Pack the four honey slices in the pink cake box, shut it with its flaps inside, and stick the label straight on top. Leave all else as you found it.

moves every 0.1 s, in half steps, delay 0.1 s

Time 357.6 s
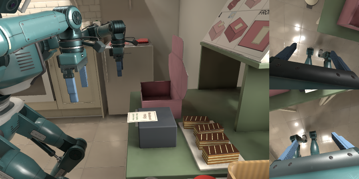C522 R452554380500600501502501400110e421511312 L477565470500600500502500400110e436520533

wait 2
R497500506502500502500
R493502513508502503500
R491504523513504507500
R486504532517506510500e498498498
R481502543523508511500e496496498
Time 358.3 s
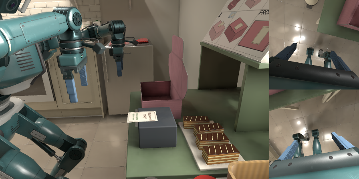C522 R450555384497600507500507400110e421512312 L477565470500600500502500400110e436520533

R478498549530510515500e493502495
R474494557534512518500e493504493
R473488566537516522500e498506496
R472480572541520525500e496504496
R473470578546526529500e493504495
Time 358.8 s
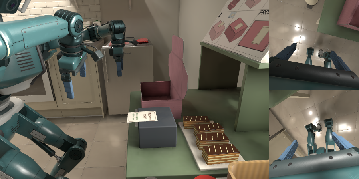C522 R444553398484592536486534407110e420512311 L477565470500600500502500400110e436520533

R479458579548530533500e491502493
R487446580551536538500e493506495
R499436577551540542500e493510493
R512426571552546546500e491508491
R529420561552550552500e491506493
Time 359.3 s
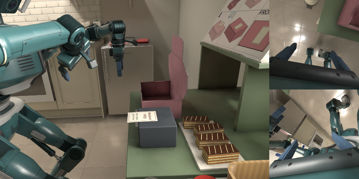C522 R441540418476560576445557438110e419513310 L477565470500600500502500400110e436520533

R548418549553556556500e489504493
R570422534549560561500e489508489
R588430516548564565500e491510493
R606446496546566569500e491510493
R618468476543570572500e489508491
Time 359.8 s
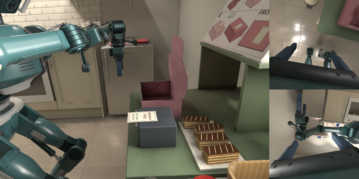C522 R457520428505514599404527501110e416515309 L477565470500600500502500400110e436520533

R626490455539572574500e489506493
R626508437535574574500
R622518421535574576500
R610524411539574578500
R594530405541572580500e495512495
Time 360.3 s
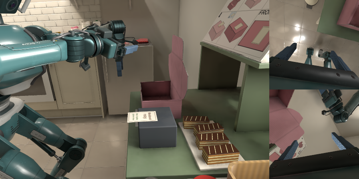C522 R489520413561505579431455557110e414516307 L477565470500600500502500400110e436521533

R570540407541568580500e498508496
R544554414538562580500e500508498
R519564423535558578500e502506502
R494570432531554577500e500504500
R473572441525550576500e500502500
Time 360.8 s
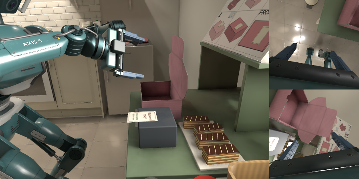C522 R502533391582539543515414550110e413518306 L477565470500600500502500400110e436520533

R456570451521544574500e502504502
R441564463516538573500e502506500
R430554470514534569500e504504504
R425544477510530565500e502502500
R421536481507524560500e502502502
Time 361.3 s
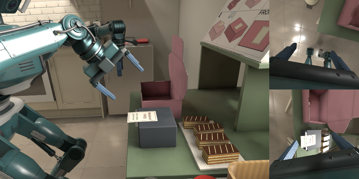C522 R487550380555580526578440519110e413519306 L477565470500600500502500400110e436520533

R422526485504518554500e500502500
R424516487502516548500e500502500
R430508490499512544500e502502500
R437504491498508538500e504500504
R447500492500506532500e502502502
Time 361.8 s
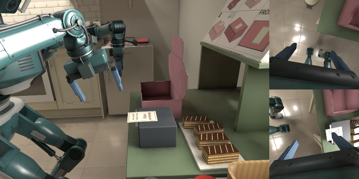C522 R468555376518596522598480504110e413520306 L477565470500600500502500400110e436520533

R457498493499504526500
R467498494498502520500
R475496497498502514500
R486496498
hold
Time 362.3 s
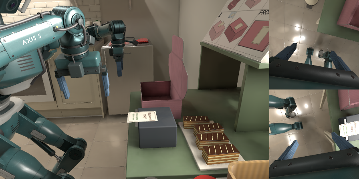C522 R458554374500598521600499501110e413520306 L477565470500600500502500400110e436520533

hold
hold
B503498500
B513494499
B526487498
R504504500500500502500 B539480498
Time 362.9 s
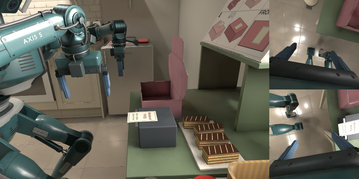C522 R461553373501598521600499501110e415520305 L480564469500600500501500400110e438520532

B549475498
B554473497
B554473497
B549476497
B540480498
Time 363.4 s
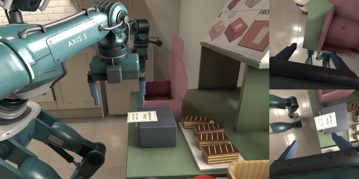C522 R487554359500598521600500500110e439520292 L507565455500600500501500400110e463520519

B529485498
B515492499
hold
hold
hold
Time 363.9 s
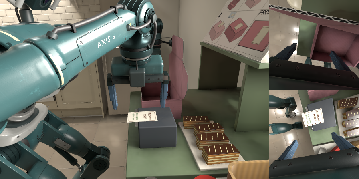C522 R497554353500598521600500500110e451520286 L517565449500600500500500400110e477520512

hold
hold
R506500501500500500485 L500500502500502500460
R538500501496500501500 L499498510497512496460
R575504502492500499500 L498494518493524493460
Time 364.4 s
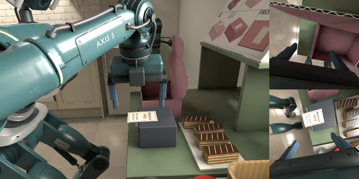C522 R498554354500598521600500499101e451520286 L517565449500600500499500400102e477520512

R600510507488500500500 L497494527491532491460
R608516508486500500500 L495492527491536491460
R610524510486500500500e571492565 L495492527491536491460
R608532512486500498500e565496568 L496492529489536491467
R605540512486498498500e562500574 L494492529489538491500
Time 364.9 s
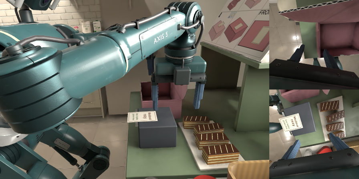C522 R524558356499599510600501500095e468519299 L516563456507599490469493405057e470522521

R599546515488498498500e556506575 L493492527491536491500
R586546513488500498500 L495492527490536489500
R568540511490500497500 L495490527490536489500
R539526507 L493492527491536491500
L493492527491536491500
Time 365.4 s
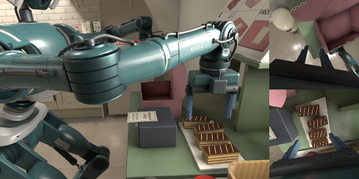C522 R545568359499600500600501501095e482520318 L515560463511597478439489421038e461524529

L493492527491536491500
L494492529491538491500
L496492529491536491500
L495490527490536489500
L493490527490536489500
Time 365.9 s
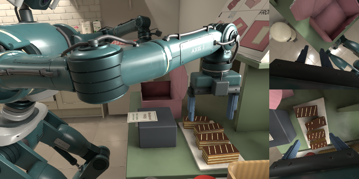C522 R546569359500600500600500501095e483521319 L513558471510594467416490447038e452526535

L492492527489538491500
L492492527489538491500
L493492527491536491500
L494492529491536491500
L492492527491536491500
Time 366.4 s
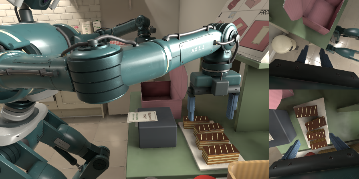C522 R546569359500600500600500501095e483521319 L511556478505589456403495478038e446527538

L491494525493532491500
L495494521493526493500
L497496510
hold
L500500500500500500500
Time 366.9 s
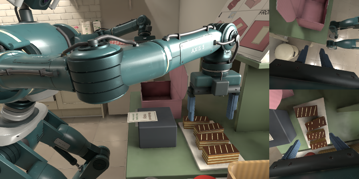C522 R546569359500600500600500500095e483521319 L510555483500586450400500500038e443528539

hold
hold
R505522491
R508546485500500500497
R508556483
R506552485500500500497
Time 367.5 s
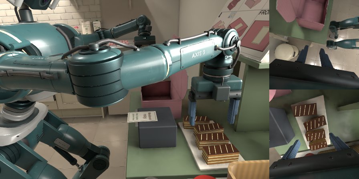C522 R547573358500600500600500500092e482523319 L510554483500586450400500500038e443528539

R503546490
R501542496500500500497
R500538500
R500534500500500500497
R500522500
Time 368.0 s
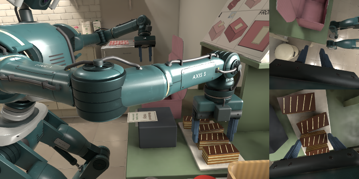C522 R548585356500600500600500500086e482529318 L510555483500586450400500500038e443528539

R500510500500500500497
hold
R500500500500500500497
hold
hold
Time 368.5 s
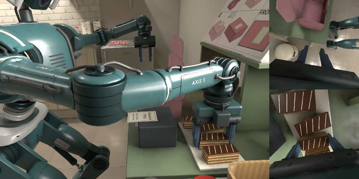C522 R548588356500600500600500500079e482530318 L510554483500586450400500500038e443528539

hold
R500500500500500500497
R500500500500500500496
hold
hold
hold
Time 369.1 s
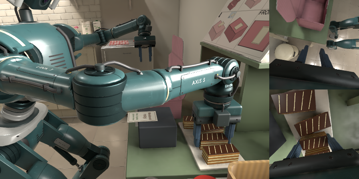C522 R548588356500600500600500500074e482530319 L510554483500586450400500500038e443528539

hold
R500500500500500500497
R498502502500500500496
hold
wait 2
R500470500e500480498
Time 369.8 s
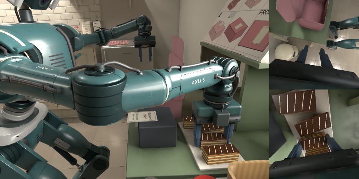C522 R548588356500600500600500500071e482530318 L510554483500586450400500500038e443528539

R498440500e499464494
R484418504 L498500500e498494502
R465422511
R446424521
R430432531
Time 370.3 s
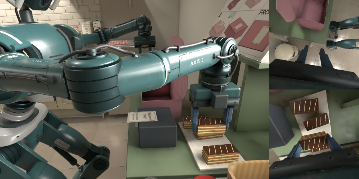C522 R544574357500600500600500500074e481523316 L510555483500586450400500500038e443527540

R417452547
R413474562
R417490574
R424496585e510494517
R444500596e524490541
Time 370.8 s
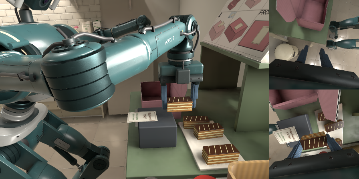C522 R524563369501600500600499500071e478519311 L510555483500586450400500500038e443527540

R466502605e535494564
R490502610e539496582
R505500612e539496596
R513500611e531492599
R515500611
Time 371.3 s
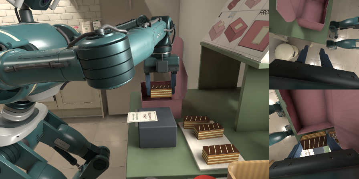C522 R516563396500600499600500500071e486517328 L510554483500586450400500500038e443527540

R513500597
R510500579
R506500546
R502500516
hold
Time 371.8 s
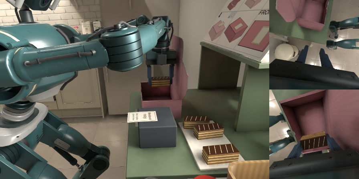C522 R519563418499600499600501500071e490517350 L510555483500586450400500500038e443527539

hold
hold
hold
R500532500
R498564500
R496582499
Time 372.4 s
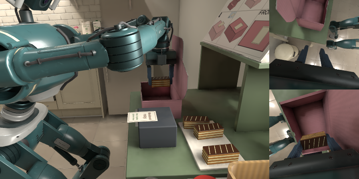C522 R519565419500600500600500500071e490518349 L510554483500586450400500500038e443527540

R496580499e501534494
R498570498
R500556498
R498546500
R498538500500500500517
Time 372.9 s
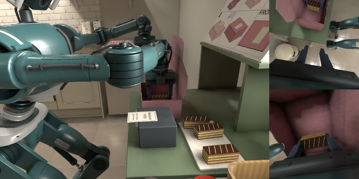C522 R518584418500600500600500500071e490527348 L510555483500586450400500500038e443527540

R500522500
hold
hold
hold
hold
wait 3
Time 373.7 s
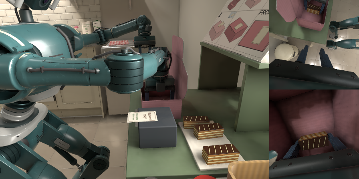C522 R518589418500600500600500500088e490530349 L510555483500586450400500500038e443527540

R500498500
hold
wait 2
R500464500
R498426498
R490404489
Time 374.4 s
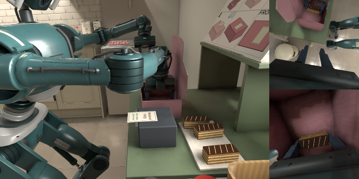C522 R518587418500600500600500500088e490529348 L510555483500586450400500500038e443527540

R480410474500500500507e496452470
R465438446500498500500e490460439
R450466424500496500500
R442484411
R444486409500496502500
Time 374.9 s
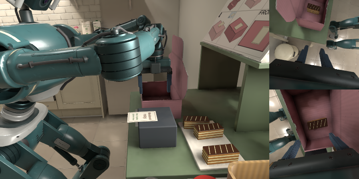C522 R511568408501600500600499502095e488519336 L510555483500586450400500500038e443527540

R449488406500496502500
R459490403500496502500
R489492401498496502500
R521496402498494502500
R555500414e468500454
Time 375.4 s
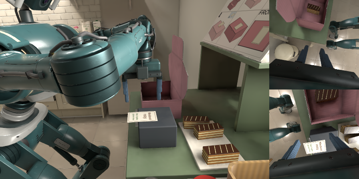C522 R501565383501600500600499505095e478519312 L510554483500586450400500500038e443527540

R577502427498496500500
R589502440498496500500
R594508445500496500500
R598514461500496498500
R604520476500496498500
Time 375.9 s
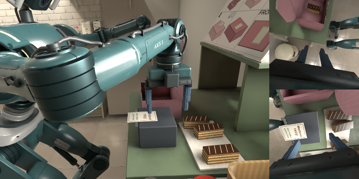C522 R520565365499600500600501509095e474520306 L510555483500586450400500500038e443527540

R603528499498496498500
R597534515498496498500e542506573
R582534527498496498500
R564528530500496498500
R537520521
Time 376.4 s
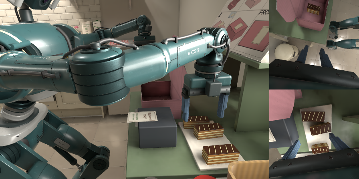C522 R545572365499600500599501513095e484522322 L510554483500586450400500500038e443526540

hold
hold
R500500502
R502504502500500498497
R502520502500500498496
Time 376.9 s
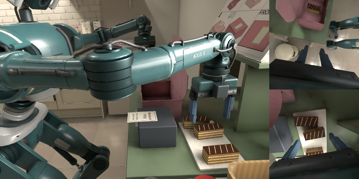C522 R550574367500600500599500514095e486524327 L510555483500586450400500500038e443527540

R500540502
R500546502500500500497
R500544500
R500538500500500500497
R498536500
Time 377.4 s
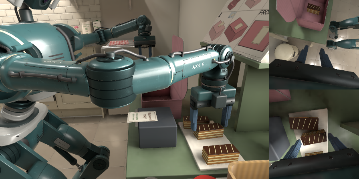C522 R550583368500600500599500514088e486528327 L510555483500586450400500500038e443527540

R500522500500500500497
R500510500
R500500500500500500497
hold
hold
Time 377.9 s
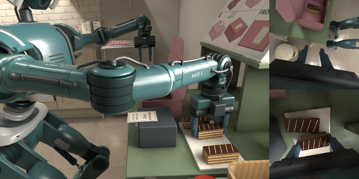C522 R550588368500600500599500514080e486530327 L510555483500586450400500500038e443527540

R500500500500500500497
hold
hold
hold
R500468500500500500497
R496438499500500500496e501464494
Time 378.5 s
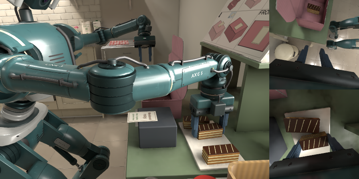C522 R550588368500600500599500514077e486530327 L510555483500586450400500500038e443527540

R481420494
R458424489500502500500
R436426486500504500500
R418434489500506502500
R406450508500506502500
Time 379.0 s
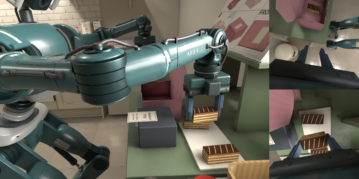C522 R542570366501600500599499512073e483522319 L510555483500586450400500500038e443527540

R401466529500508502500e475482461
R404484555500506502500e488484483
R415496574500506502500
R440504593500506502497
R468504607502506502496
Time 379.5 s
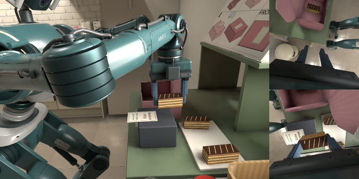C522 R518562375501600499600499507073e478518312 L510555483500586450400500500038e443527540

R495504614502506502509
R515502611500506500497
R521502598500506500500
R518502578e520490578
R512502545502502500500e510492545
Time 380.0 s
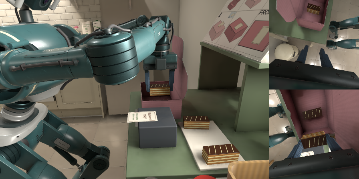C522 R517563402500600499600500501070e488518333 L510555483500586450400500500038e443527540

hold
hold
hold
R502530500
R502560500
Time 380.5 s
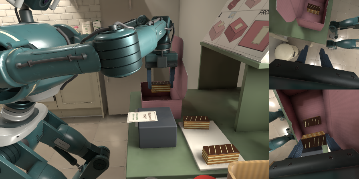C522 R518563408500600500600500500069e489517339 L510555483500586450400500500038e443527540

R502578498
R502574500
R500564500
R500552500
R500542500
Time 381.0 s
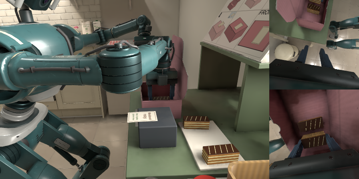C522 R519580408500600500600500500069e489526338 L510555483500586450400500500038e443527540

R500534498500500498519
R500520500
R500506500
hold
hold
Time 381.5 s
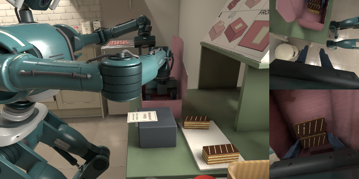C522 R519587408500600500600500500088e489530338 L510555483500586450400500500038e443527540

hold
R500464500e502474502
R498426498
R486406488502500500500
R472416473506500501507
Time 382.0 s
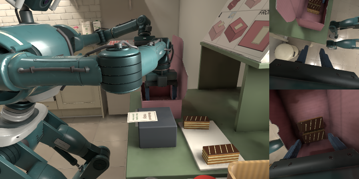C522 R518578407501600500600499500088e489525338 L510555483500586450400500500038e443527539

R454440454510502501500
R441466437514504500500
R441480423518504502500
R456484415520504501500e441508387
R495486416522504501500e436510398
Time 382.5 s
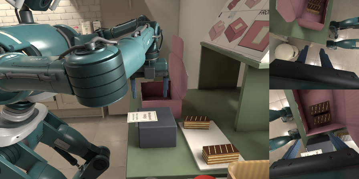C522 R506566392501599512600499498095e482522318 L510555483500586450400500500038e443527539

R536490421522504499500
R567498431520502499500
R585500440518502500500
R592504449518504500500
R595508455516504500500
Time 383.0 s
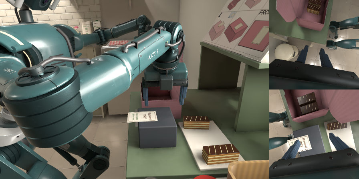C522 R519564374502595531600500495095e470525301 L510554483500586450400500500038e443527540

R596522475518504498500
R592536496518504498500e527522533
R575544514516504498500e527518535
R554540525512502498500e525518535
R529526520
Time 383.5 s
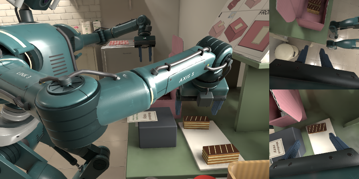C522 R541571371503589545600500492095e475531306 L510555483500586450400500500038e443527540

R511510511
R502502502500502498500
hold
hold
R500522512500502500497
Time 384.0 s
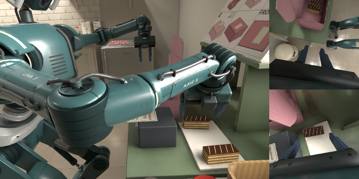C522 R543573373504588547600500491095e477532309 L510555483500586450400500500038e443527540

R501542522500504500496
R501550526500504500500
R503542524500502500497
R503538520
R502534518500500500497
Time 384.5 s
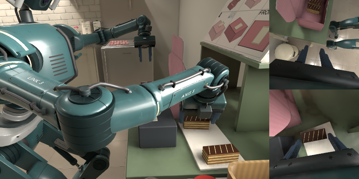C522 R544583379505588546599500489088e478537312 L510554483500586450400500500038e443527540

R502522512
R501506504500500500497
hold
R500500500500500500497
hold
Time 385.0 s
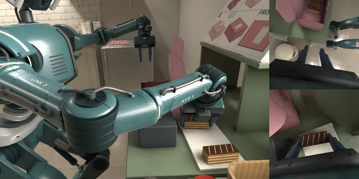C522 R544587381505588546599500489080e478539313 L510555483500586450400500500038e443527540

hold
R500500500500500500497
hold
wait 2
R500500500500500500497
R500500500500500500496
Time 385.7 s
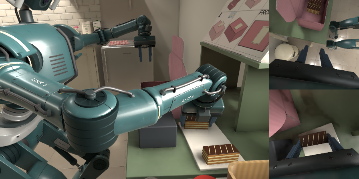C522 R544587381505588546599500489076e478539314 L510555483500586450400500500038e443527540

hold
hold
R499472494
R498442486
R494424471
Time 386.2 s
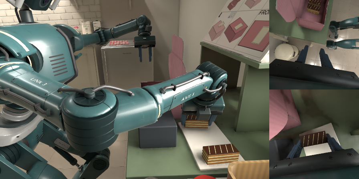C522 R544583380505588546599500489073e478538313 L510555483500586450400500500038e443527540

R486428455502500500497e481468466
R474430441502498500496e472464453
R460436439500496500509
R434452472500496500497
R415466513500496500500
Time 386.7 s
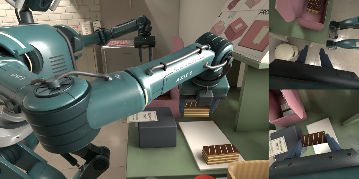C522 R537566367505588547600499490072e472530304 L510555483500586450400500500038e443528539

R409482546500496502500
R413490562500496502500
R428496580500496502500
R446498594500494502500e528494529
R471498605e545494549
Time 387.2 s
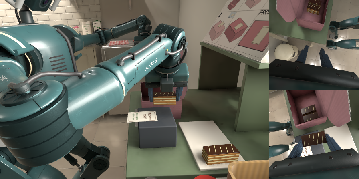C522 R516562381503588546600500494069e467529298 L510554483500586450400500500038e443527539

R492498610502496500500e555496567
R503502611502496500500e556494575
R508502610500496500500
R512500609
R512498609500498500500
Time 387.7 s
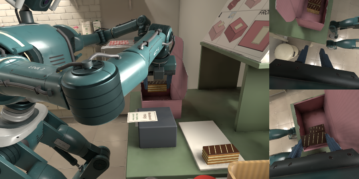C522 R515562410501589546600500497069e481527315 L510555483500586450400500500038e443527539

R512500607502496498500
R512500605
R512502593500498500500e521490586
R510502575500498500500
R506500544
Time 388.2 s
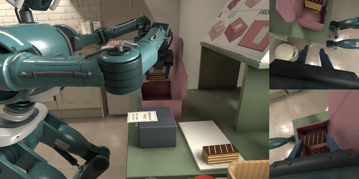C522 R518562436499589546600501500069e489526340 L510554483500586450400500500038e443527539

hold
hold
hold
R500530500
R502562500
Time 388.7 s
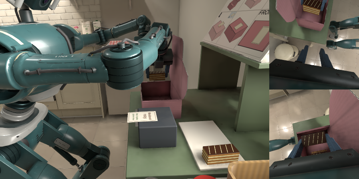C522 R518562440500588547600500500069e490526345 L510555483500586450400500500038e443527540

R502582500
R502580498
R500570498
R500556498e498522500
R500544500
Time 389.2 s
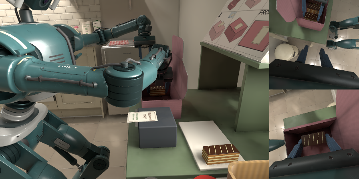C522 R518582440500588547600500500069e489536344 L510555483500586450400500500038e443527540

R500536500500500500519
R500522500
hold
hold
hold
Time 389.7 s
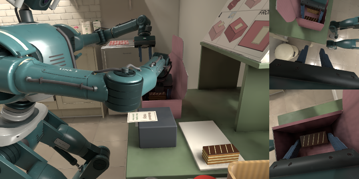C522 R518588440500588547600500500088e489539345 L510555483500586450400500500038e443527540

hold
R500460500
R498420498
R489400481498500498500
R480414458494500501507e500446466
R468442430492498501500
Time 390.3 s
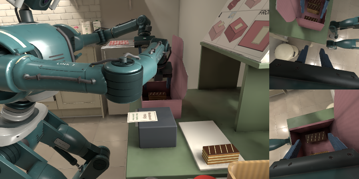C522 R517573437500589546600499500088e490533343 L510555483500586450400500500038e443527540

R459472407490496499500
R454490393488496500500
R451490389486498502500
R451492389486498502500e460482412
R453492391486496500500
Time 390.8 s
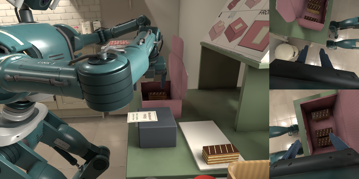C522 R506566412500593537600499502095e484526323 L510555483500586450400500500038e443527540

R459494386486496500500
R471494385486496502500
R497500385484496502500
R524504388484496500500
R553508398484496500500
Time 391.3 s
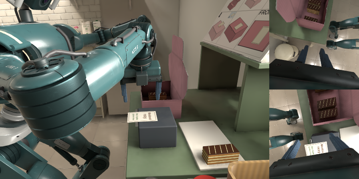C522 R500564383500597525600499505095e471524302 L510554483500586450400500500038e443527540

R575512407484498500500e489492489
R586514418484498500500
R590514421486498498500
R593518425486496498500
R595522427486496500500
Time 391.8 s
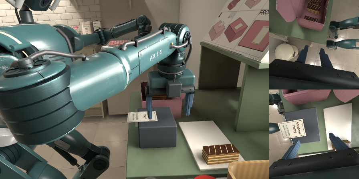C522 R520567360500599513600499508095e468523299 L510554483500586450400500500038e443527540

R596524431486498500500
R594526435486498498500
R583526445488498498500e530498540
R571524456490498497500e532496542
R543514474
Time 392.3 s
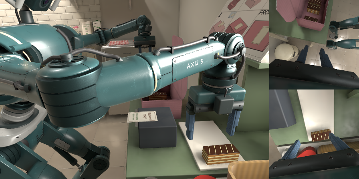C522 R543573344499600502599501510095e476524308 L510555483500586450400500500038e443527539

R517508492
R502504498498500498500
hold
R502504502498500500497
R506522503500502500496
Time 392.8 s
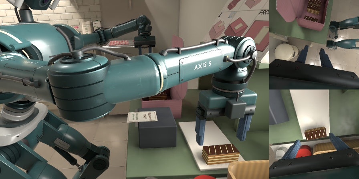C522 R547574342500600500599500511095e478524311 L510555483500586450400500500038e443527540

R508540503500504500500
R508546501500502500497
R504544501
R502540500500500498497
R500538500
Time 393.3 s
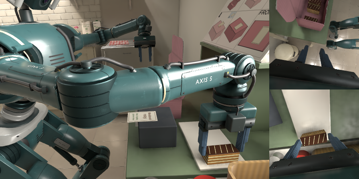C522 R548584343500600500600500509085e479528313 L510555483500586450400500500038e443527540

R500524500500500500497
hold
R500500500500500500497
hold
hold
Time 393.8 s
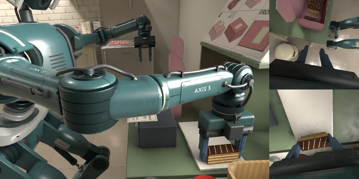C522 R548588343500600500600500509079e479530313 L510555483500586450400500500038e443527540

R500498500500500500497
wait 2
R500500500
R500500500500500500497
R500500500500500500496
hold
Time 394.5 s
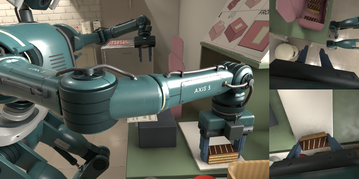C522 R548588343500600500600500509076e479530313 L510555483500586450400500500038e443527540

hold
hold
R500470500
R498440502
R485424510500502498497
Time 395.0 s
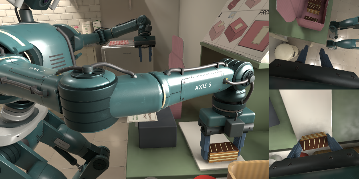C522 R548584343500600500600500509073e479529313 L510555483500586450400500500038e443527540

R466428519500502500496e485464478 Le500500502
R446432531500502500509e478464471
R431438543500502502497
R423452557
R422466569502502502500
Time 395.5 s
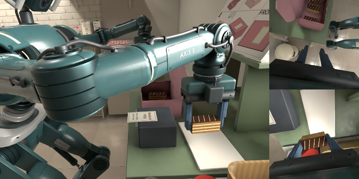C522 R536567350501600499600499507070e475521307 L510555483500586450400500500038e443527539

R426482578
R431492586500504502500
R438496593
R448498598e528488541
R461500604502502502500
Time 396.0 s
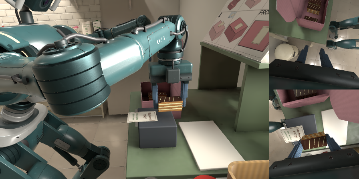C522 R518563371501600499600500505069e476519308 L510554483500586450400500500038e443527539

R476500608
R492502608502504500500
R504500608
R510500610500502500500
R512500609500502500500e526488602
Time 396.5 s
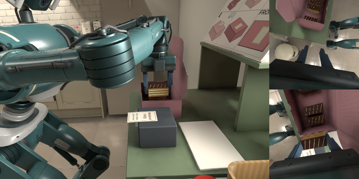C522 R514563399500600500600500503069e486518327 L510555483500586450400500500038e443527540

R514502609500502500500
R514500605
R512502593502502500500
R510500575502502498500
R506500544
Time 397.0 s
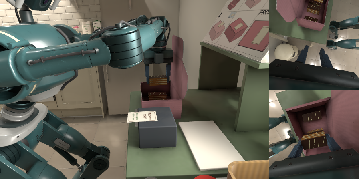C522 R518564426499600500600501501069e490516354 L510555483500586450400500500038e443527540

hold
hold
hold
hold
hold
R502530500
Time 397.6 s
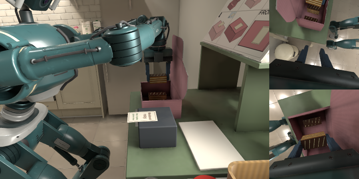C522 R518563429500600500600500501069e490517360 L510555483500586450400500500038e443527540

R502562500
R502580498e503536496
R500578500e501532496
R500568500
R500554500
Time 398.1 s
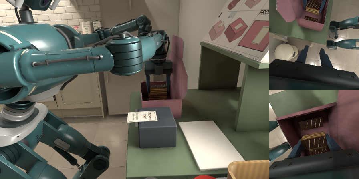C522 R518578429500600500600500501069e490523359 L510555483500586450400500500038e443527540

R500542500
R500536500500500500519
R500522500
hold
hold
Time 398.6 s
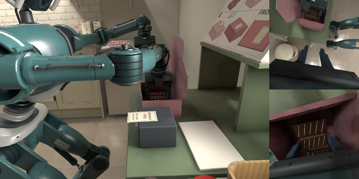C522 R518589429500600500600500501083e490529359 L510555483500586450400500500038e443527540

hold
hold
R500498500e500496502 L500498500e502498500
R500490500e500488502 L500490500e502490500
R500480500e500478502 L500480500e500480500
R500470500e500470502 L500470500e500470500
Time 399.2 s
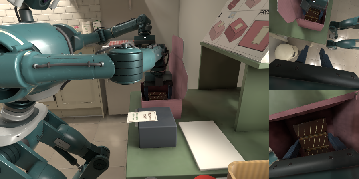C522 R518587429500600500600500501088e490528359 L510553483500586450400500500038e443526539

R500462500e500460502 L500462500e500460500
R500452500e500452502 L500452500e502452500
R500442500e500448500 L500444500e502450500
R500442500e500448500 L500442500e502450500
R500448500e500450500 L500446500e502450500
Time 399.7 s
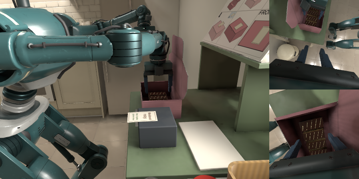C522 R518575429500600500600500501088e490517359 L510541483500586450400500500038e443516539

R500450500e500452500 L500450500e502452500
R500456500e500456500 L500456500e500456500
R500456500e500456500 L500458500e500456500
R500456500e500456500 L500456500e500454500
R500454500e500454500 L500454500e500454500
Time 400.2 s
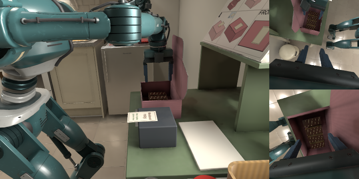C522 R518563429500600500600500501088e490505359 L510528483500586450400500500038e444503539

R500456500e500454502 L500454500e500454500
R500456500e500454502 L500456500e500454500
R500452500e500452500 L500452500e500452500
R500454500e500454500 L500454500e500454500
R500454500e500454500 L500454500e500454500
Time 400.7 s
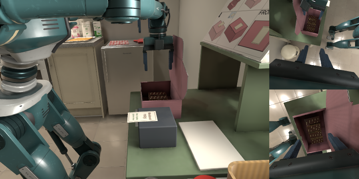C522 R518550429500600500600500501088e490493359 L510516483500586450400500500038e444491539

R500456500e500454502 L500456500e500454500
R500454500e500454502 L500454500e500452500
R500452500e500452500 L500452500e500452500
R500454500e500454500 L500454500e500452500
R500460500e500456502 L500460500e498454500
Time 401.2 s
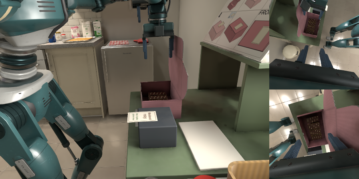C522 R518538429500600500600500501088e490480359 L510504483500586450400500500038e444479539

R500470500e500464502 L500470500e498462500
R500482500e500478502 L500482500e496476503
R500492500 L500492500
hold
hold
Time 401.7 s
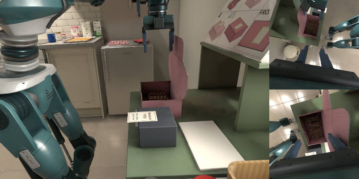C522 R518533429500600500600500501088e490473359 L510499483500586450400500500038e443471540

hold
hold
R505484505509498491460 L513518494498500500500
R508468513520496481460 L526538486494500499500
R511456519527496476460 L536552481492502499500
R511456519529496476460 L540556481490500499500
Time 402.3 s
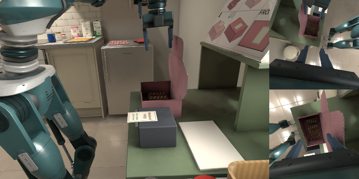C522 R519530430507600507600493502076e491472356 L512502482500585448400500500038e445472539

R513456519531494476460 L542558480490500501500
R515456518531494474460 L542560480490500499500
R518460518529494474460 L542558480492500499500
R526464517527494476460 L542558480492500499500
R554470515520496483500 L542558480490500499500
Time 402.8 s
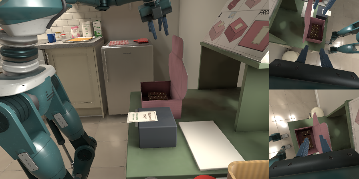C522 R523518435528590533595470501031e490471344 L523517476500581441400500500038e453479534

R580478514e502496516 L542558480490498499500e533524473
R584500511504500497500 L542558480490498499500
R570524507 L540554483492500499500
R541548503 L532546484492500499500
R516554500 L524532487
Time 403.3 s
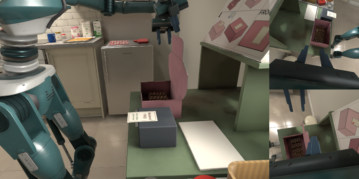C522 R540516438534584542593463500000e490473347 L534533471499575434400500500038e461486527

R502538498 L513518494
R500514498 L506506497
hold
R498500500 L498500500498500500500
hold
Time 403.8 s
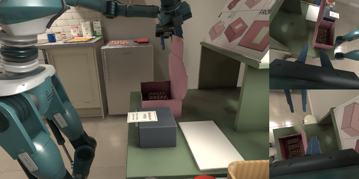C522 R542524438534584542593463499000e490477348 L537537470500574432400500500038e464489523

hold
hold
hold
L502514482
L501528466
L500536458
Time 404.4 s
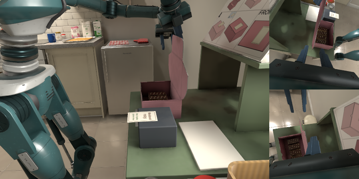C522 R542524438534584542593463499000e490477348 L537538469500573432400500500038e464490523

L501534464
L500534466
L498532470
L500520482
Le502496500
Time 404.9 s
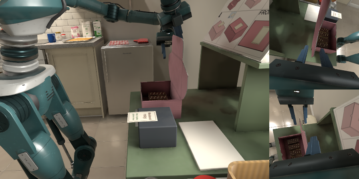C522 R542524438534584542593463499000e490477348 L537547459500573432400500500038e467494519

hold
L500498500500500498462
hold
hold
hold
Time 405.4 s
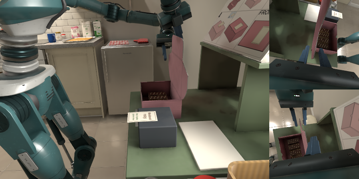C522 R542524438534584542593463499000e490477348 L537548458500573432400501500027e467494519

hold
hold
hold
hold
R466502500
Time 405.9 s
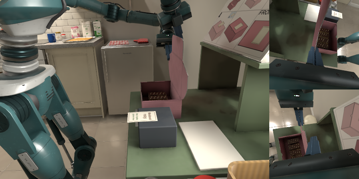C522 R542524438534584542593463499000e490477348 L537548458500573432400501500001e467494519

R432506501500498502500e499494476
R417524501499498504500
R426544502499500506500
R446568501499500508500 L502500502
R470580500501500508500
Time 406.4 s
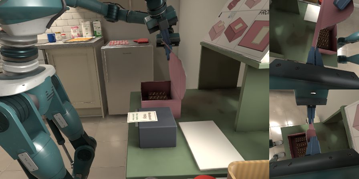C522 R528528438532585542593464500000e490478343 L537548458500573432400501501001e467494519

R500584498501500508500
R522578499499500506500
R532556500499500506500
R526534499
R502500498500500500500
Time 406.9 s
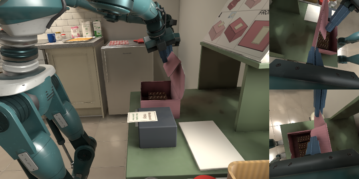C522 R527546439527587542595470500000e488488345 L537548458500573432400501501001e467494519

R474470499499500496500e504476487
R470434502
R479412495501500496538
R498420466504500501500
R511446430509498509500
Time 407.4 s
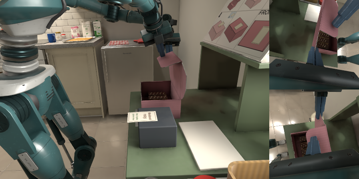C522 R524536438529586542595468500000e489482342 L537548458501573432400501500001e467494519

R520470405514498514500
R522484394516498516500
R522496390516496516500
R522502390516496516500e457512417
R522512392514498516500
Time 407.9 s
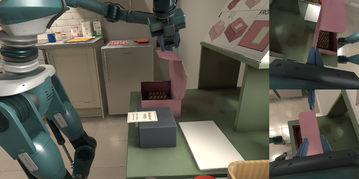C522 R528528415518583553598479499038e482482319 L537548458501573432400501500001e467494519

R522518392515498518500
R522528394515498518500
R523532398516498516500
R518532409514498514500
R514526425510498511500
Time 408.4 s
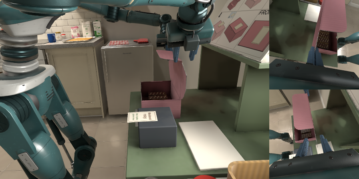C522 R534533387505576564600495499038e471488306 L537548458501573432400501500001e467494519

R509516459505498507500
R502506486
R500500500500500500500
R500500500
hold
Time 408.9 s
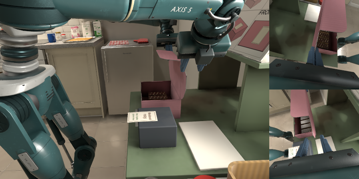C522 R536537377500573568600500500038e469491304 L537548458501573432400501500001e467494519

hold
hold
R496514519e505500505
R495528537500502500500e510508515
R496536545e511516521
R497538541e513514522
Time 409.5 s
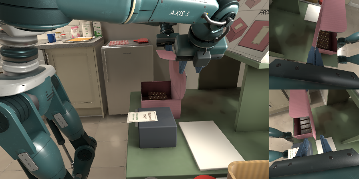C522 R535540381500573568600500499038e470492306 L537548458501573432400501500001e467494519

R499538534e511516523
R500534530
R500520518
hold
R500500500
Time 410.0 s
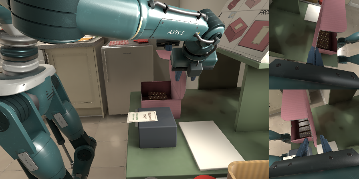C522 R535548389501573568600500499038e472495311 L537548458500573432400501500001e467494519

R500500500500500500462
hold
hold
hold
hold
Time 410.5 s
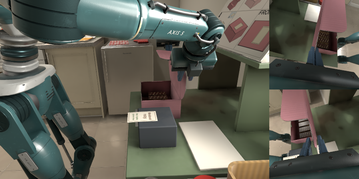C522 R535548389501573568600500499018e473496311 L537548458500573432400501500001e467494519

hold
hold
hold
R494500501500516500500 L494500499500484502509
R488500500500532500509 L488500498500468502500
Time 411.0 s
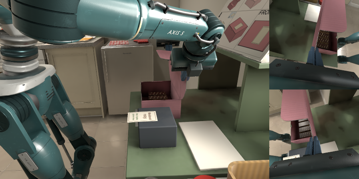C522 R535548389501573568600500499001e472496311 L537548458500573432400501500001e467494519

R484500500500538500500 L483498496500462500500
R484500502500538500500 L483498496500462500500
R486500504500540500500 L485498496500462500500
R484498504500540500500 L485500496500460502500
R485498506500538500500 L485500494500460502500
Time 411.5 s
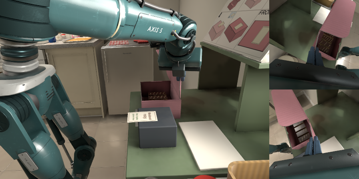C522 R532548390523573564594500467002e466493302 L534548458522573436405501469002e457492528

R485500508500538502500 L485500494500460502500
R487500510502540502500 L485498492498460500500
R487500510500540500500 L485498490498462500500
R487500512500538500500 L486498488498462500500
R489500511500538500500e500528512 L488500487498462500500
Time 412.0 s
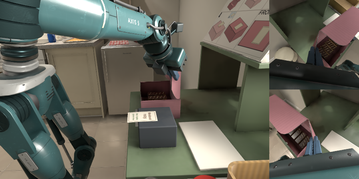C522 R528548391543574552577500436002e464494300 L530548456543573448422501437002e452489533

R490500513500538500500e505530520 L490500485498462502500e501514496
R492500515500540500500e508534527 L492498485498462502500
R492500515502540500500e510534533 L492498485500460500500
R492500517502538500500e511536539 L492500485500460500500
R494500517500538500500e516534546 L494500485498460500500
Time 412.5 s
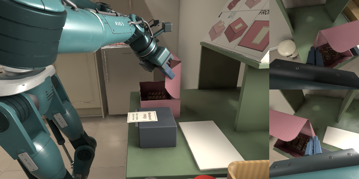C522 R525548394559573533549500413002e465502306 L527548453559573466449501414002e451493531

R494500517500538500500 L496498482498460500500
R494502517500538498500 L496498482498462498500
R494502517502538498500 L496500482499462496500
R492504517501536494500 L494502483499462494500
R490506517501534490500 L492504483497464490500
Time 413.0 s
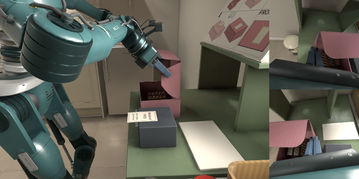C522 R524548397568572510515500401002e469511319 L526548450568572488482501402002e456502524

R484512518502530484500 L486510484496468484500
R480516517501526478500e494532543 L480514485497472476500e500542466
R476520513502518469500e488530532 L476516487496480470500e487540476
R473522510501510466500e483530520 L474520489496488466500e476540485
R473526508501504464500e477530511 L473524493497494464500
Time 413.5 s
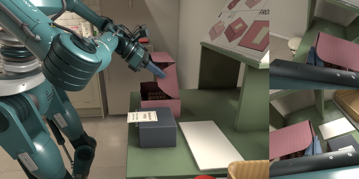C522 R520550400580559491488502401002e468519330 L522550447581559508511498401002e457514514

R473528508501500464500e475528511 L473526495499498462500
R474532505499498462500e475526511 L475528495499502462500
R474534505497498464500e478526513 L477532495499502462500
R476536505498496466509e478524517 L479534497501502464500
R478540505498496468500e478524519 L479538497502502467509
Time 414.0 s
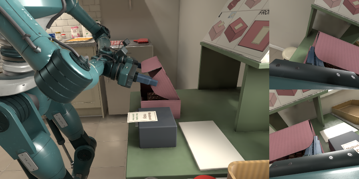C522 R514556401595528488485507401003e462527334 L516556446596527510513492401002e449523512

R478550505499496480500e478522519 L481550494502502482500
R480558505e480520517 L481556496
R488542504 L490540497
L496520499
L500508498
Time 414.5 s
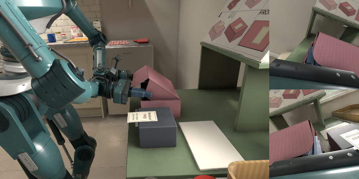C522 R510567401599511489487510401003e457532338 L512566446599511510511491401003e445528508

hold
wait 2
R498496502496498503519 L500496498502502502519
R496488503 L496488499
R478486503 L480486499502500502500
R460488501 L462488499
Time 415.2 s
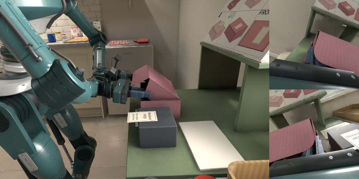C522 R509566402599512490488509401016e457531337 L511565445599512508510491401012e445528508

R449488497494498503500 L452490504508502503500
R454484488491494505516 L457490510517508506478
R472482471481488511500 L478492515528514512500
R491480459474482514500 L496494517539518517500e511462539
R502478453470480516500 L507496519545522518500e517454540
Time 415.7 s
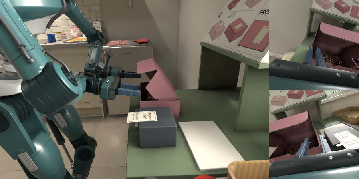C522 R499562399598516493493502400038e455531331 L502563447599516505505502400007e441526514

R504476455470480516500 L507496523545524518500e513452541
R503474465472480516500 L507498525545522518500e509452539
R505470473472480516500 L510498527545522518500e511452535
R506464485470480516500 L510496527545522518500e510450533
R507460495470480516500 L510496527545524518500
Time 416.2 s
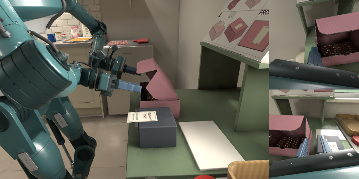C522 R499555389595530506513476404038e459518314 L503562453594533496482541410000e445513524

R507454505472480516500 L508496527545524518500
R508452513472480516500 L508498527545522518500
R508450517470480516500 L507498525545522518500
R509452521470480516500 L511498525545522518500
R509456525472480516500 L511498525545522518500
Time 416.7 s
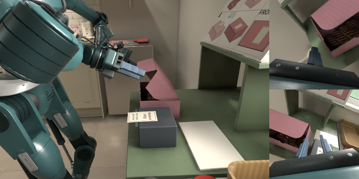C522 R501543391588546513536455418038e466507310 L506561460586551494457566439000e446502530

R510462529472480516500e544454526 L511498525545522520500e521462505
R513470535472480516500 L513498522545524520500e524464501
R515478538470480516500 L515498520545524518500e526470497
R516486542470480516500 L515498520545522518500e527474492
R516494546470480516500 L519498520543522521500e531472490
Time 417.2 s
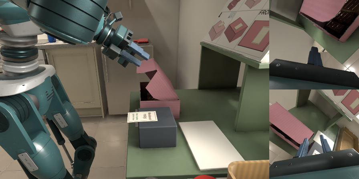C522 R504534399578562514556443441038e477496318 L509560466575566501436574479000e451493532

R518500548472480518500 L537500521525518525500
R521504552472480518500 L555500519508512531500
R521504554472480516500 L572500513497506537500
R521506554470480516500 L583502499493506539500
R521504552472480516500 L588504490491504540500
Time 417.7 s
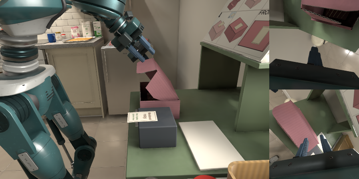C522 R509534412565576508574440469038e485488333 L520560471557582505418557502000e458484529

R521504550472480516500 L585506487491504540500
R516504544476482513500 L576508480491504540500
R515502536479486511500 L567510469489506538500
R509500521489492508500 L556512448484506532500
R503500506496496503500 L541518428477504527500
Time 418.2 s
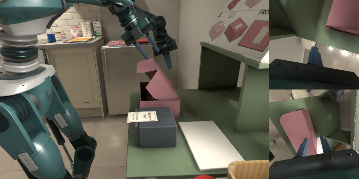C522 R513535424554584499584446495038e489484349 L541561466526596495403526502000e474481515

L520524407473504522500
L502528393472504518500e527536430
L491532386472502514500e520538435
L487530387472502514500e512540436
R500500500 L487526401475502511500
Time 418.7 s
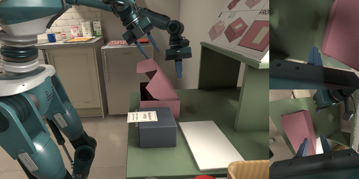C522 R514535424553585498585447498038e489483350 L546567441506596472400507502000e483490495

L490520421479500509500
L494512454489500506500
hold
hold
hold
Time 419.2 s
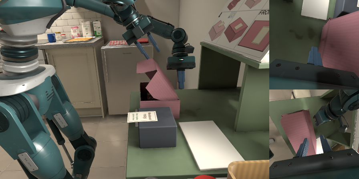C522 R514535424553585498585447498038e489483350 L544572425499591458400500503000e484497485

L500500500
R498502500 L498502500
R486520500 L492510499
R476538499 L482520500
R482544500 L478524501
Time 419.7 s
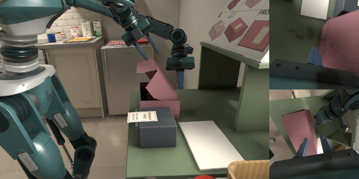C522 R512538424553585498585447498038e489484350 L543573425499591458400500503000e484498485

R494540501 L480522503
R498538500
R494536499e497514504 L494506501
R494536501e497512504
R496536499
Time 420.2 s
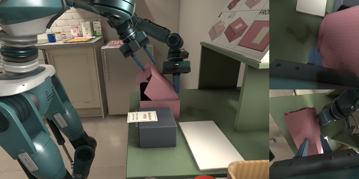C522 R510548425553585498585447498038e488490351 L539577425499591458400500503000e482500487

R500536500
R502538500
R498538500
R494536499
R490536499
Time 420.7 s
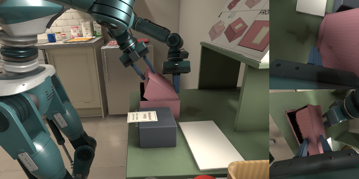C522 R509557425553585498585447498038e487494352 L539577425499591458400500503000e482500487

R490536499500500502500
R492530499499500510500
R492524499501500520500
R494516499502500530500
R496514499501500536500
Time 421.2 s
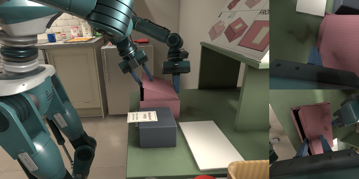C522 R506565425545589499589455498038e485498352 L539577425499591458400500503000e482500487

R496512499501500540500
R494514501501502540500
R494516501501502540500
R494520501501500538500
R496526501500500534500
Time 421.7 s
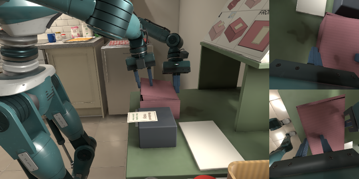C522 R505568425511599500599489497039e485499352 L539577425499591458400500503000e482500488

R498530498500500528500
R500522498500500518500
hold
hold
hold
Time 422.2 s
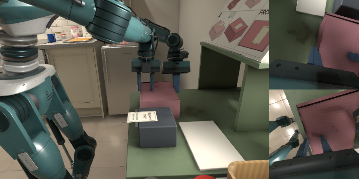C522 R504572425495600500600505497038e483502355 L539577425499591458400500503000e482500488

R503490496504498487500e507486479 L506468499
R505474491509496475500e509480459 L510436501
R504462487512494466500 L505428505510500499500
R500462484511492464488 L491446509520500499500
R499472478511492462500 L482462515528500500500e515448504
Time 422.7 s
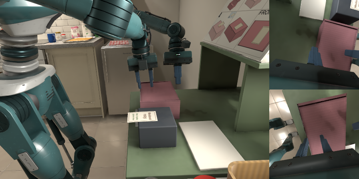C522 R505566423513599506599487500036e485499348 L540565425499593462400500503000e484494490

R494480473513492462500 L478470517532500500500
R490490467513492464500 L480476517530500500500
R487496463513492464500 L483482512524500499500
R487500461511492464500 L491492507514500500500
R485500462511492462500 L496498503
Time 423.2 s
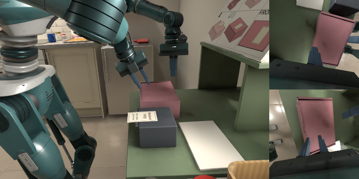C522 R503563414544588519589454503026e482499332 L535559429500599486400501502000e486483490

R485498462513492462500
R485498460513492462500
R485498460513494462500e458518445
R483498462513492464500
R483496460511492464500
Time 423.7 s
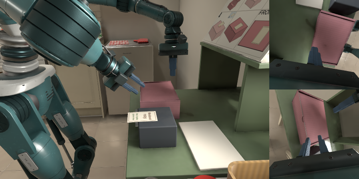C522 R499562404569565532568427501026e472504316 L535558429500599487400500502000e487482490

R478496455511492464500
R465500436508494467500
R454502413502496471500e432494430
R449504402499498474500e430482431
R449504402499498474500e419482434
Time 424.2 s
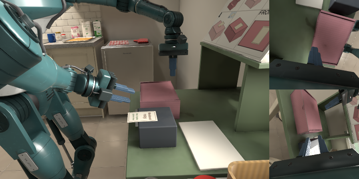C522 R491562387582541539545411499026e457506301 L535559429500599486400500502000e487483490

R450504414501498478500e416484443
R459502431500498482500
R479500460
R494500485499500496500
hold
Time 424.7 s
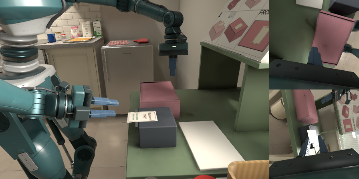C522 R481563370587529540531405500026e440502288 L535559429500599486400500502000e487482490

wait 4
R502502500
hold
hold
hold
R508514499500500484500
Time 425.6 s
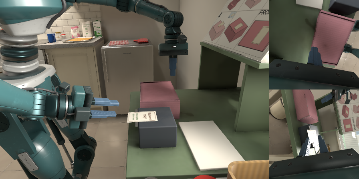C522 R481563370587529540531405500026e440502288 L535559429500599486400500502000e487482490

R514528500500498470500
R516536500501496462500
R516532502501496464500
R519524506501498474500
R523514509500500484500
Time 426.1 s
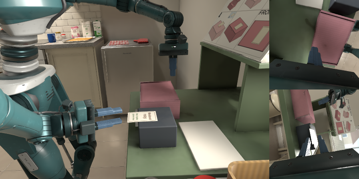C522 R485569370591507542507400500026e442511295 L535559429500599486400500502000e487482490

R530506510
R530502512
R521500509
hold
hold
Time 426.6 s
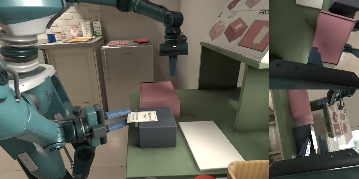C522 R491571372591500542500400500026e445515299 L535559429500599486400500502000e487482490

R498500498500500500474
hold
hold
hold
hold
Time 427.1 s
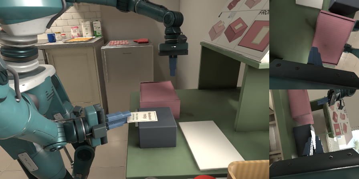C522 R491571372591500542500400500005e445515299 L535559429500599486400500502000e487482490

hold
hold
hold
R494482501e505490493
R486464502
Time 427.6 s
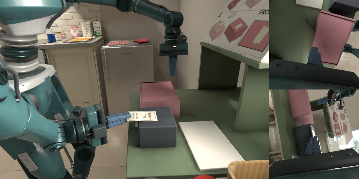C522 R491571372591500542500400500000e445515299 L535559429500599486400500502000e487482490

R483454506
R486456518500500502500
R498464547501502508500
R512474575500502512500
R528486593500502516500e539526547
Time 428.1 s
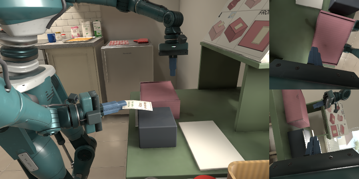C522 R488561376591503541503400500000e445512296 L535559429500599486400500502000e487483490

R541494595500502518500e548528560
R551500596500502518500e551526566
R555504594500504518500e548524570
R557502593500504518500e546520575
R554504592500502518500e544516575
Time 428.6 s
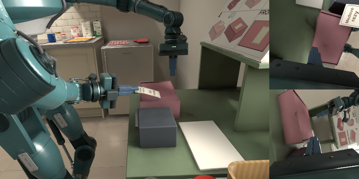C522 R499560401591517539518402499000e456519312 L535559429500599487400500502000e487482490

R547504579500502516500e537510568
R539502563500502514500
R521500538
R508500513
hold
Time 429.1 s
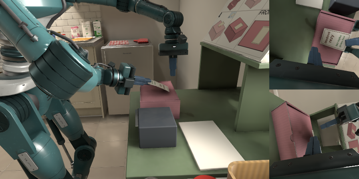C522 R510560419588528537531405499000e465521327 L535559429500599486400500502000e487482490

hold
hold
R497512492500496502500 L485512480
R494524485500492502500 L468526460
R496530484500494500500 L461534449
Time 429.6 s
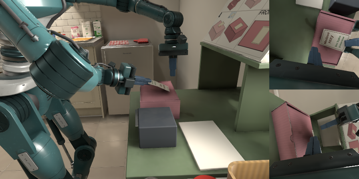C522 R510561419588528538531405499000e464521327 L534559428500599486400500502000e487483489

R497530492 L466534454
R498520500 L473536465
L483536480
L493532491
L497526496
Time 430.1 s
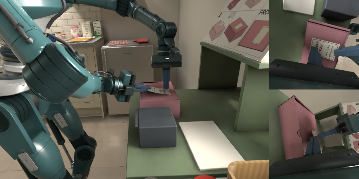C522 R509567417587528541531405500000e463522325 L526569418500599487400500502000e487488483

L500516498
L500508500
L500508500500502500500
hold
hold
R500500500500500500514
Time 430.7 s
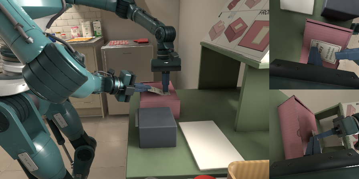C522 R509567417587528540531405500000e463522325 L526571417500599487400500503000e487490482

hold
hold
hold
hold
hold
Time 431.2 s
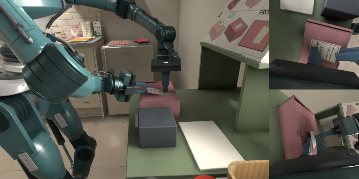C522 R509567417587528540531405500014e463522325 L526571417500599487400500503000e487490482

R474490483
R447478465500500500540e485492462 L500506500
R442466441500500500540 L500500500
R458458425500500500540 L496492501
R468452411500500500537 L478490501e500486516
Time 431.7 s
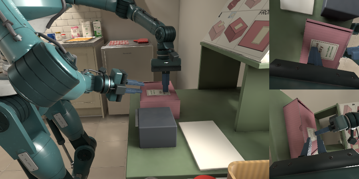C522 R501563411587529540531405500023e460520318 L526571417500599487400500503000e487490482

R472452409 L462492501498500500500e499486522
R477456418 L470508502
R483466436 L490518501
R493480461
hold
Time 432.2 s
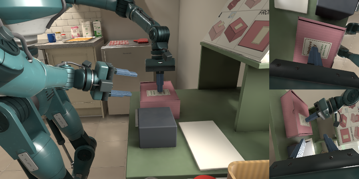C522 R494551389587529541531405500060e450508297 L521571417500599486400500503000e486489485

L498500500
L494492501
R500500500 L478488501
L464492501
L470508502
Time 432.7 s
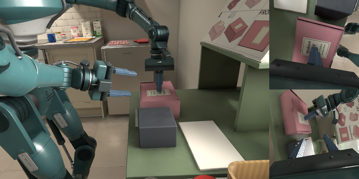C522 R494550388587528541531405500060e449507296 L519570417500599486400500503000e486488487

L488520500
L498516500
L500506500
L500500500
L496492501
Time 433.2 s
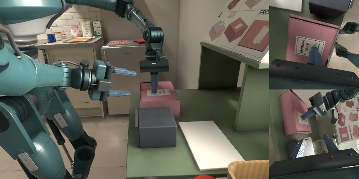C522 R493550388587528541531405500060e449507296 L515572418500599486400500503000e486489488

L478488501
L464492501e500488512
L470508500
L488518500
L498516500
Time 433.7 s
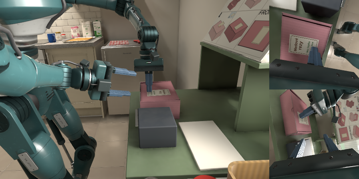C522 R493550388587528541531405500060e449507296 L510571418500599486400500503000e486487490

hold
hold
L501476504
L502444512500500500540
L504426534500500500540
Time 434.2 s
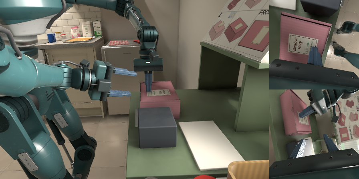C522 R494551388587528541531405500060e449507296 L510568418500599486400500503000e485487491

L502432558500500500540
L502444576500500500540
L503456584500500500540e467464573
L503460586500500500533e463468569
L503460584e460474564
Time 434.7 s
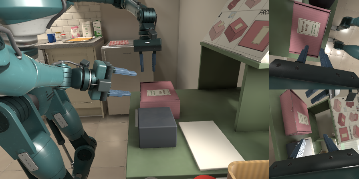C522 R493550388587528541531405500060e449507296 L510553436500599486400501503041e480477506

L502466574e463478553
L502474560
L500486534
hold
hold
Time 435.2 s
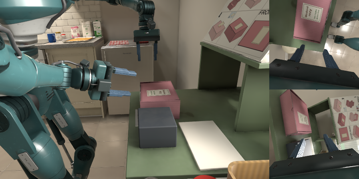C522 R493550388587528541531405500060e449507296 L510546450500599486400501503060e472472519

hold
hold
hold
hold
hold
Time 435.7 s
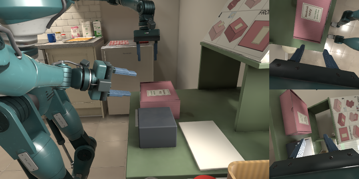C522 R493550388587528541531405500060e449507296 L511546450500599486400500503060e472472519

hold
hold
hold
hold
hold
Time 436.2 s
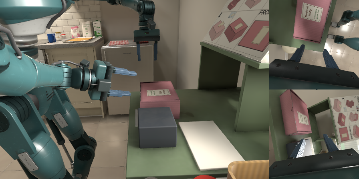C522 R493550388587528541531405500060e449507296 L511546450500599486400500503060e472472519

done
